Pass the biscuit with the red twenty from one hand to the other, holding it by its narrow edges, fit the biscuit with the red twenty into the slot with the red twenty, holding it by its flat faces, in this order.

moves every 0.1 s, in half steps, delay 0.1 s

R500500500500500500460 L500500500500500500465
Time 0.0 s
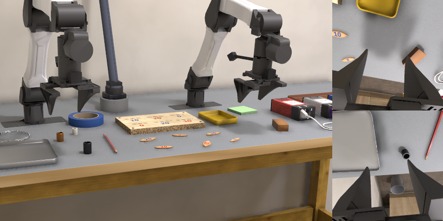C514 R433588589499600502589500545075 L566592655499600501589500545075

R500500500500488500460 L491502486498506501500
R500500500500472500460 L476506466494514500500
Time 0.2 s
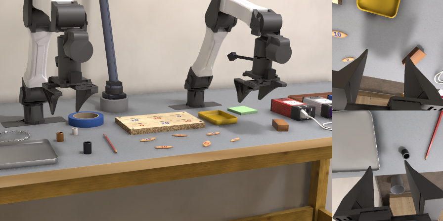C514 R433588589499600502589500547042 L565593655499600500590501544053

R497500499499448498476 L458512440489524499500
R500500500501424497500 L443518420487532498500
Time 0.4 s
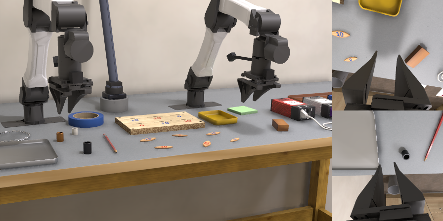C514 R433588588499600502582499557018 L562593651499600498592502539040

R501500502501410497500 L435520410487538498500
R502498499499404498500 L435520410485540499500
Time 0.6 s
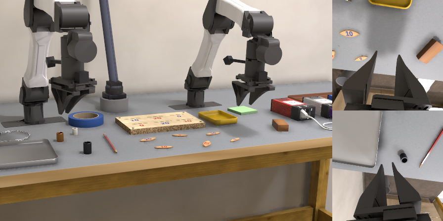C514 R433588588499600503564498576018 L557595643499600494596502529040

R502498499499402498500 L433518411485540499500
R502496499499402498500 L432516411485540499500
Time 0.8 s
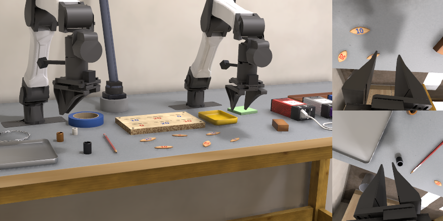C514 R433588588499600502540498592018 L551597636499599489598503518040

R501498502501402497500 L430520408485540499500
R501498502501402497500 L430530408485540499500
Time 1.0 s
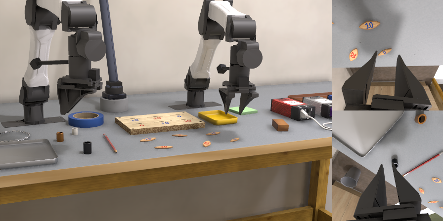C514 R433588588499600502512498599018 L546598628498599484600503506040

R500498500501402497500 L430540408487540498500
R500498500499400496500 L427546411487540498500
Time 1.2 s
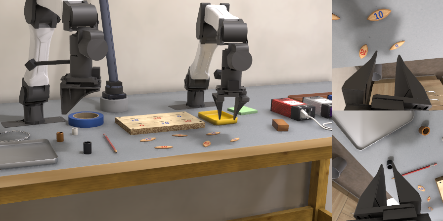C514 R433588588499600503483497598018 L540601620496598480600502494040

R502498499499412496500 L433544422489536498500
R503498501499432498500 L448536442491528499500
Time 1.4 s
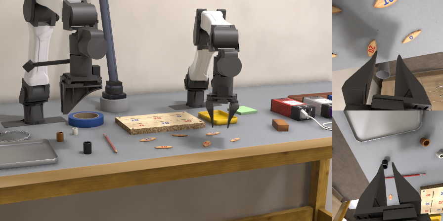C514 R433588588499600502456498590018 L534605612495597477599501483040

R503498501500458500500 L469526464494518500500
R503500501
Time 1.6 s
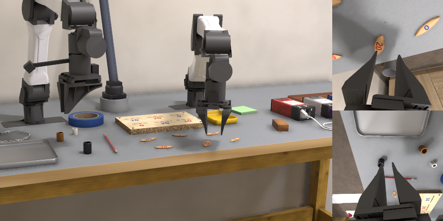C514 R433588588499600502443497582018 L531607609494597475597500477040

R503500501499492498500
L496504495
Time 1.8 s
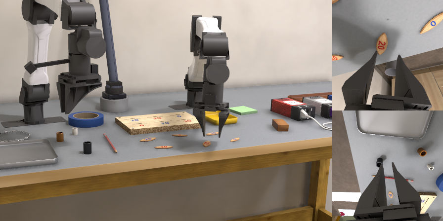C514 R433588588499600502441497581018 L530607608493596474597500476040

R503498501
hold
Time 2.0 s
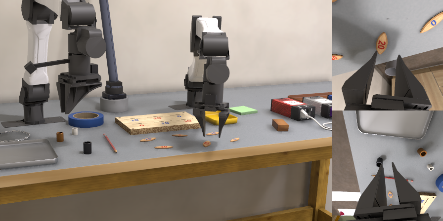C514 R433588588499600502441497580018 L530607608493596474597500476040

L493504498498502501500
R503498501 L485504499494502500500
L482506502488502502500
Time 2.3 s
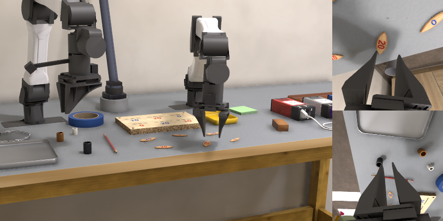C514 R433588588499600502441498580018 L530607608493596473597500476040

L480506505484502501500
L485508499482502502500
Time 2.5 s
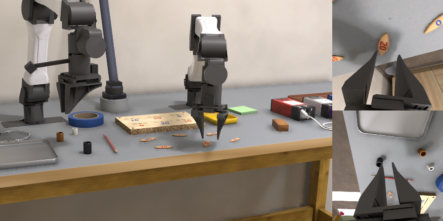C514 R433588588499600502440498580018 L528609608493595471597500475040

L486514496484502501500
L491524499
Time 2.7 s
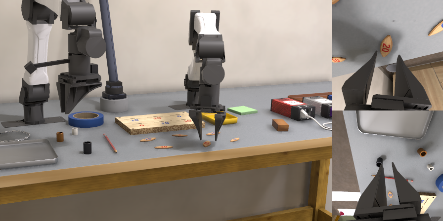C514 R433588588499600502441498580018 L527610608493594466597499475040

L492530503498502501500
L494522502
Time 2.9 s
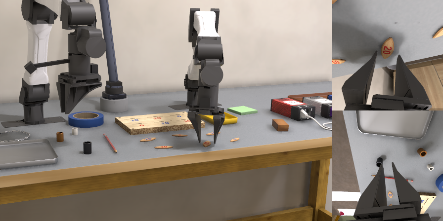C514 R433588588499600502440498580018 L527612608492593464597498474040

hold
hold
R512496521496496495500 L494518502500500500479
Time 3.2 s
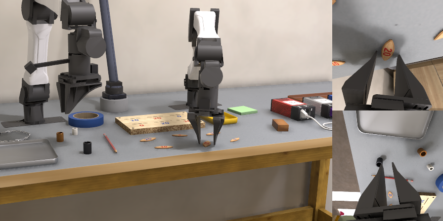C514 R433588588499600502440498580018 L527612608492593464597498474040

R524494545492492488500 L494514502
R535490572488486483500 L496490499
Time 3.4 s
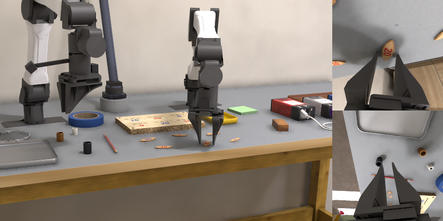C514 R435588591502600501439500579018 L526612608492593464597498474022

R540488586484484478500 L498464501501502502495
R543488593481482477500 L473448520504508511500
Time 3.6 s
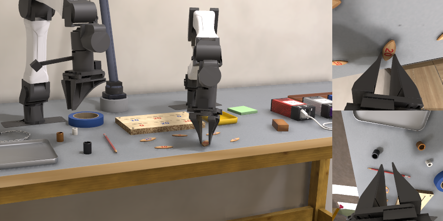C514 R438587598508600496435508576018 L526610609491593464597499474022

R544488597481482477500 L447446543505514521500
R543490600482482479500 L433448559506518530500
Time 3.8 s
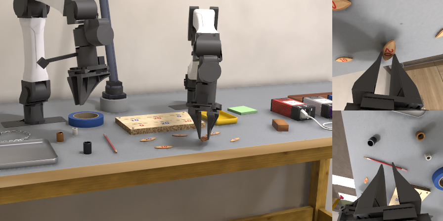C514 R442585606515598491432517571018 L522607612485593467596505471022

R541488600482480479500 L425454564505520534500
R539488601481480477500 L420460568506520536500
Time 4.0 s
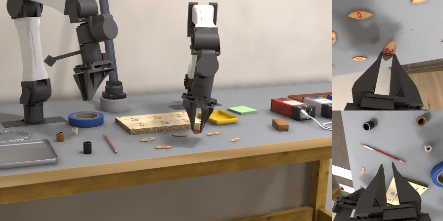C514 R446585615522597487429525566018 L516602617474592470593515466022

R539488601481482477500 L418468570509520537500
R541488602481482477500 L418472570509522537500
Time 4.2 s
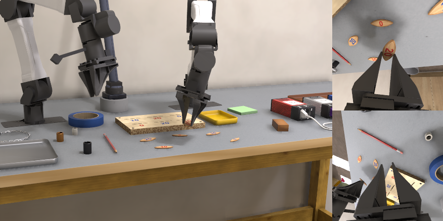C514 R450583624531594483428534560018 L509600623463589473588525461022

R544488603481482477500 L418476570507522538500
R544486603481482477500 L419476572507522538500
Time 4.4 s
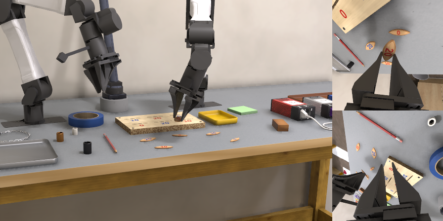C514 R454582633538590481427542554018 L502598628451585478582536456022

R544486603481482477500 L420478576506520536500
R545492601481480477500 L419478578507520538500
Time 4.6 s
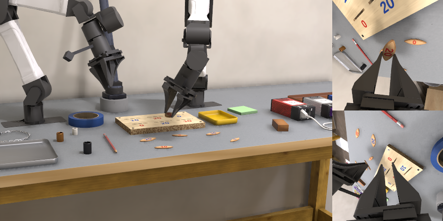C514 R458581641545586478427550547018 L495596635441579483575546453022

R547498600480480479500 L420478580507520538500
R551504594480480479500 L419480578509520537500
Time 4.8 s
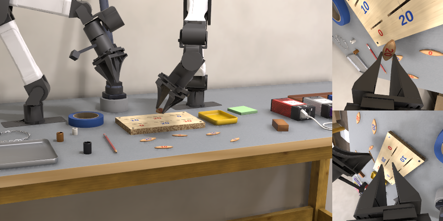C514 R462580650553582477428557540018 L488594641432572489567555450022

R556510582483482481500 L423482573508520535500
R549522551489488487500 L438484559506516530500
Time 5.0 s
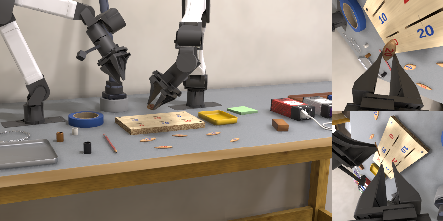C514 R467581658559577475430564532018 L481593648424565495558563448022

R539530521 L456488545503512522500
R523526505 L476490527503508514500
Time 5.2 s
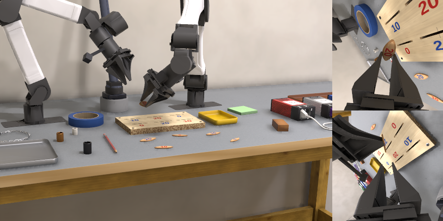C514 R471583660561575475431566530018 L477592652420559498551568447022

L488494515
hold
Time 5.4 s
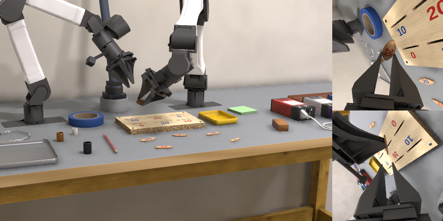C514 R472585661562575475431566529018 L476592653418557500548569446022

hold
R509516490501500502500
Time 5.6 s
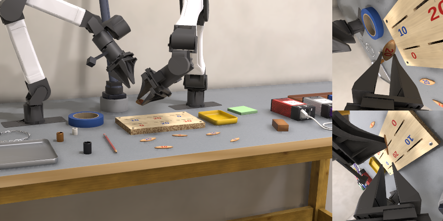C514 R472585661562575476431566529018 L476592653418557500548569446022

R518528483503502501500
R527538480504504501500
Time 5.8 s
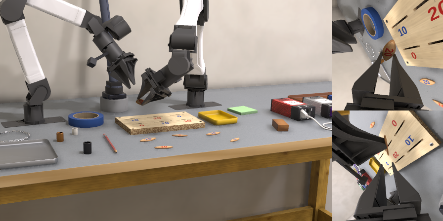C514 R473586659561575476431566530018 L476592653418557500548569446022

R532540483506504498500
R535542486506504498500
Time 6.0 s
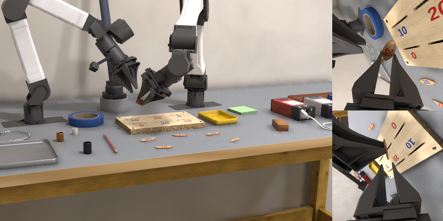C514 R476590658561575476432566532018 L476592653418557500548569446022

R533540486
R526534491
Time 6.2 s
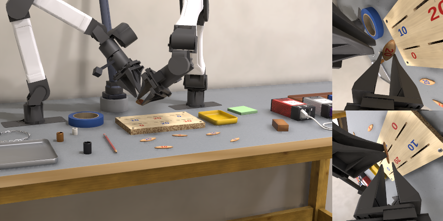C514 R479593657561575476433566534018 L476592653418557500548569446022

R516522492
R509514497
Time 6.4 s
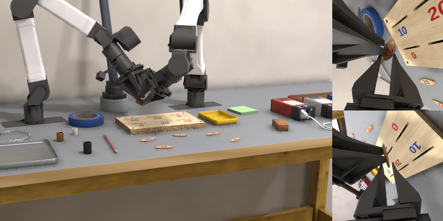C514 R481595656561575476433566534018 L476592653418557500548569446022

hold
hold
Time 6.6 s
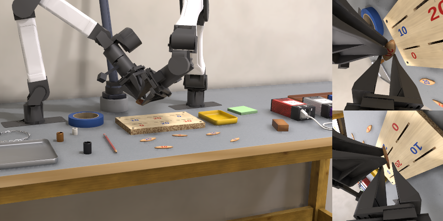C514 R481595656562575476433566534018 L476592653418557500548569446022

R499504498
R499504498500500500482
hold
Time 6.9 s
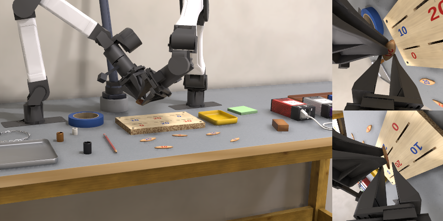C514 R481595656562575476433566534018 L476592653418557500548569446022

hold
hold
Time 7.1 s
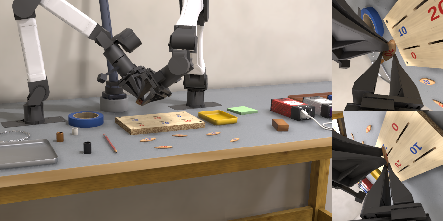C514 R481596656562575476433566534003 L476592653418557500548569446022

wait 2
L496498506501502502512
hold
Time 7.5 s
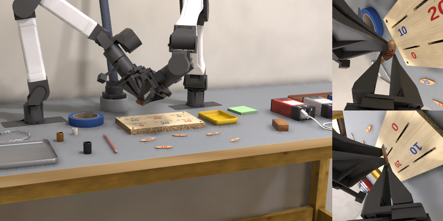C514 R481596656562575476433566534003 L476592653418557500548569446026

L498498505
hold
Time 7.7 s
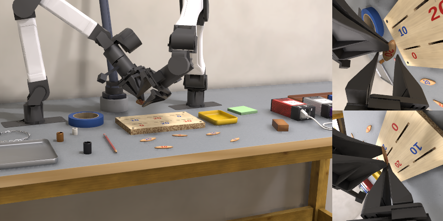C514 R481596656562575476433566534003 L476592653418557500548569446034

L505490502498500501500
L520478497
R503502501503502503500 L547466495499496496500
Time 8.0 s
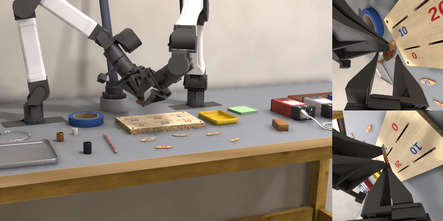C514 R481596656562575476433566534003 L477591653418557500548569446034

R504500505508508506500 L581454489499488492500
R510496511515514507500 L600454491504480486500
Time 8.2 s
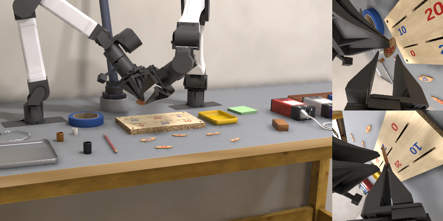C514 R481596656560576477432564536003 L483588652419559498551568448034

R514494516522522509500 L603466492509470482500
R517494519528526514500 L598478496514464480500
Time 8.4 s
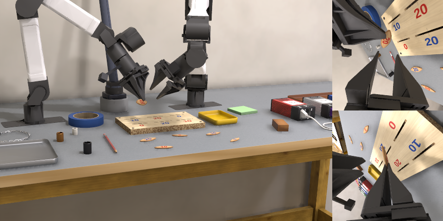C514 R482595658557579478433560543003 L492584652423563494558567454034

R518498521529528516500 L591486494514460480500
R516500522529528517500 L587490495514460478500
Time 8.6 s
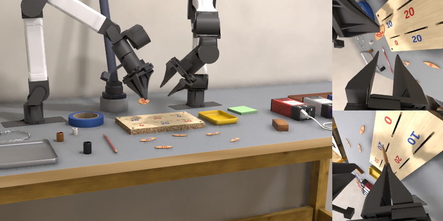C514 R484595659552583480435553554003 L500584652428568489567565464034

R515502525529526517500 L583490497514460478500
R515500525531528517500 L584488499516460478500
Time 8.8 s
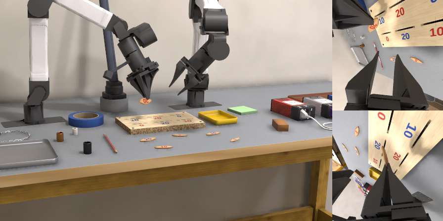C514 R485595661546587484437545563003 L507583651434573484575562476034

R516500522530528515500 L583488501516460478500
R516500522530528515500 L582490504514460478500
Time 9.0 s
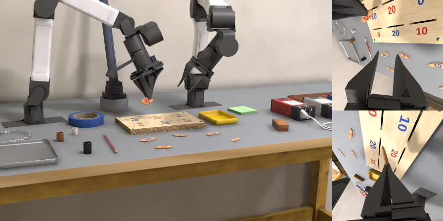C514 R486595664541591488441536572003 L515582651441578480581558488034

R516504522529528517500 L582492504514460478500
R517508524529528517500 L583494501516460478500
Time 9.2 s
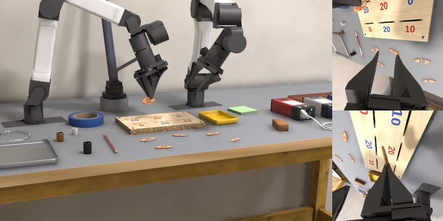C514 R488595665536593493445527579003 L521582652448583478585553500034

R519514523529528517500 L580498500518460477500
R519522523530528515500 L579502502518460479500
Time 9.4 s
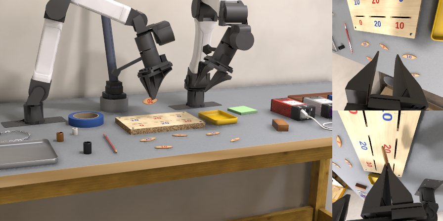C514 R489596668531595499451517585003 L528582652457587476588547512034

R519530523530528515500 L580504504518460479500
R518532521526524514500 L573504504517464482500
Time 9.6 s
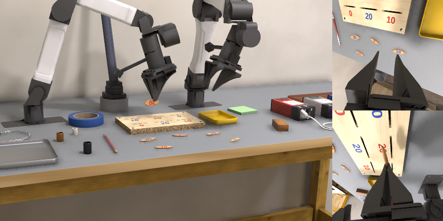C514 R491598670527596505458507590003 L535582652465591476588540525034

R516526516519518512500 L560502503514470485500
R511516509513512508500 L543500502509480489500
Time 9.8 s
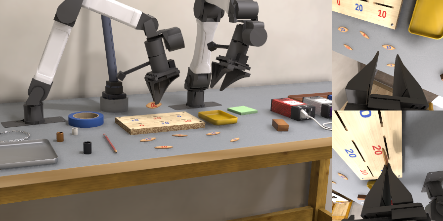C514 R492601671523597510463499593003 L541582653472593477587535535034

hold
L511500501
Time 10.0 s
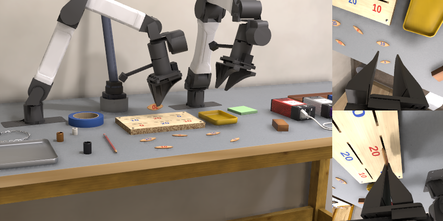C514 R493602672522597512465496594003 L543582653475594477587532539034

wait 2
R499510498501500502500
R499518496501500504500
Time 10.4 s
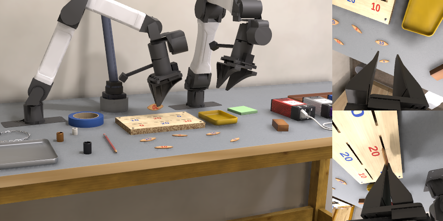C514 R493602672522597512465496594003 L543582653476594477587532538034

R499522496
R498522494501500504500
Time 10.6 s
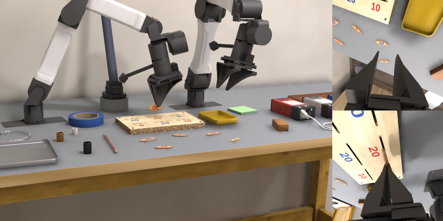C514 R493603671522597512465496594003 L543582653476594477587532538034

R497520497
hold
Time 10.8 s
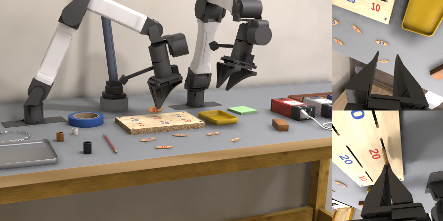C514 R493604671521597512465496594003 L543582653476594477587532538034

R497510499
R499508498
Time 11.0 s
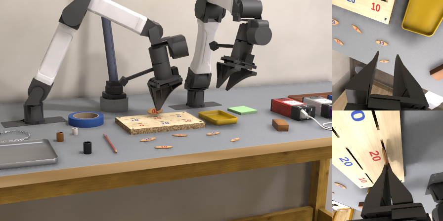C514 R492605671521597512465496594003 L543582653476594477587532538034

hold
hold
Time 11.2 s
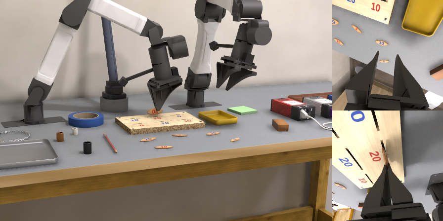C514 R492605671521597512465496594003 L543582653476594477587532538034

R499508498
R499510498
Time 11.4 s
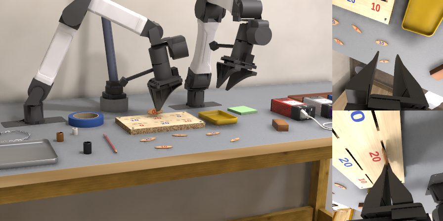C514 R492605671521597512465496594003 L543582653476594477587532538034

R500514500498500501500
R500518500
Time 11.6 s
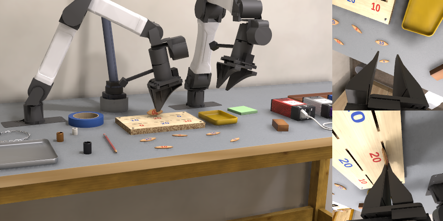C514 R492606671521597512465496594003 L543582653476594477587532539034

R501522497
R499524498501500502500
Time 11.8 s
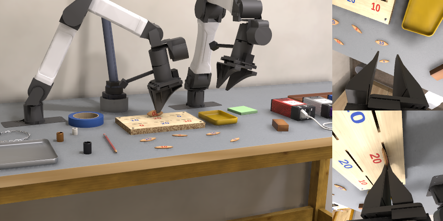C514 R492607671521597512465496594003 L543582653476594477587532539034

R501530496
R499534498
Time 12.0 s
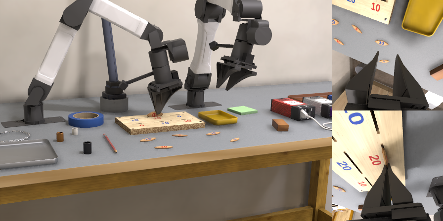C514 R493609671521597512465496594003 L543582653476594477587532539034

R497528497
R497524497
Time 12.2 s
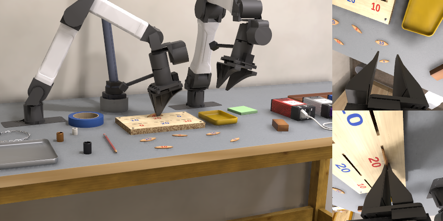C514 R493609671521597512465496594003 L543582653476594477587532539034

R497518497
R497512497
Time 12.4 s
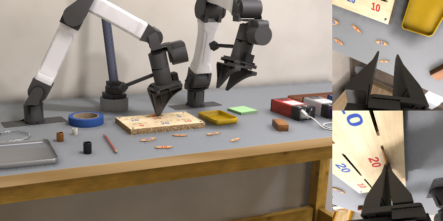C514 R493609671521597512465496594003 L543582653476594477587532539034

R495512498
hold
R496512495
hold
R497510497499500503517
hold
R495512498
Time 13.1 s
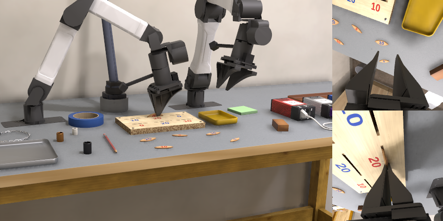C514 R493609671521597512465496594019 L543582653476594477587532539034

hold
R496508495
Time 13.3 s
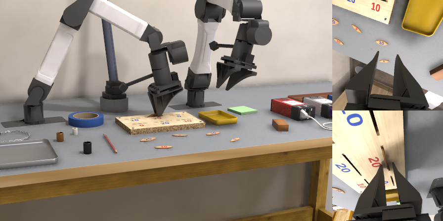C514 R493609671521597512465496594020 L543582653476594477587532539034

R501488497500500500500
R504462499499500498500
R499428498
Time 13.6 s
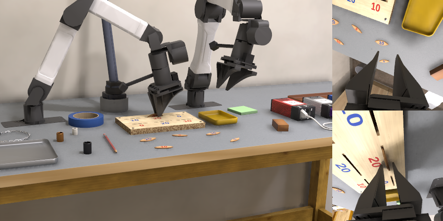C514 R493609671521597512465496594020 L543582653476594477587532539034

R490404491
R469402472501500497500
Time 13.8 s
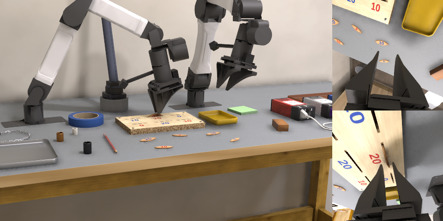C514 R492603671521597512465496594020 L543582653476594477587532539034

R452416453
R450440447500500500500
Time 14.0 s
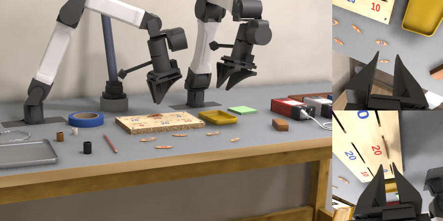C514 R489595668521597512465496593020 L543582653476594477587532539034

R457458455
R470478474
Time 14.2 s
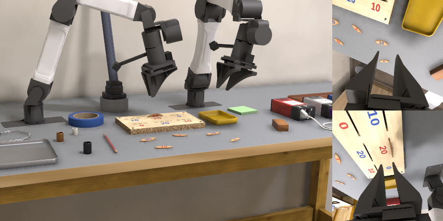C514 R486590663522597512465496594020 L543582653476594477587532539034

R483490487
hold
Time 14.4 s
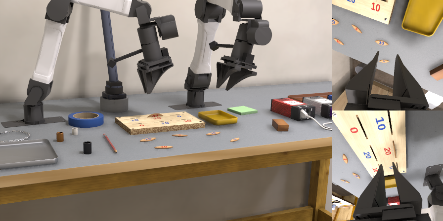C514 R483588662522597512465496594020 L543582653476594477587532539034

hold
hold
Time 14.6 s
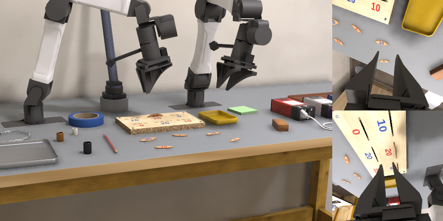C514 R483588661521597512465496594020 L543582653476594477587532539034

hold
hold
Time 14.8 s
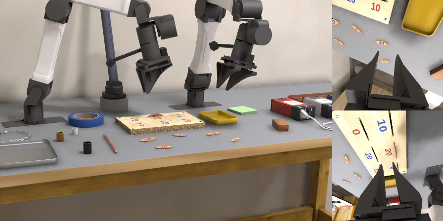C514 R483588661521597512465496594020 L543582653476594477587532539034

hold
hold
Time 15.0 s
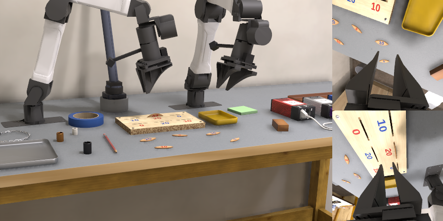C514 R483588661521597512465496594020 L543582653476594477587532539034

hold
hold
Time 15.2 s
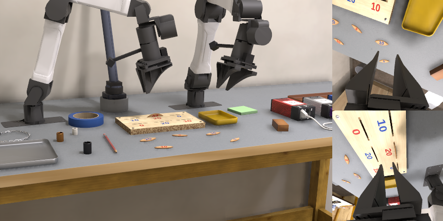C514 R483588661521597512465496594020 L543582653476594477587532539034

done
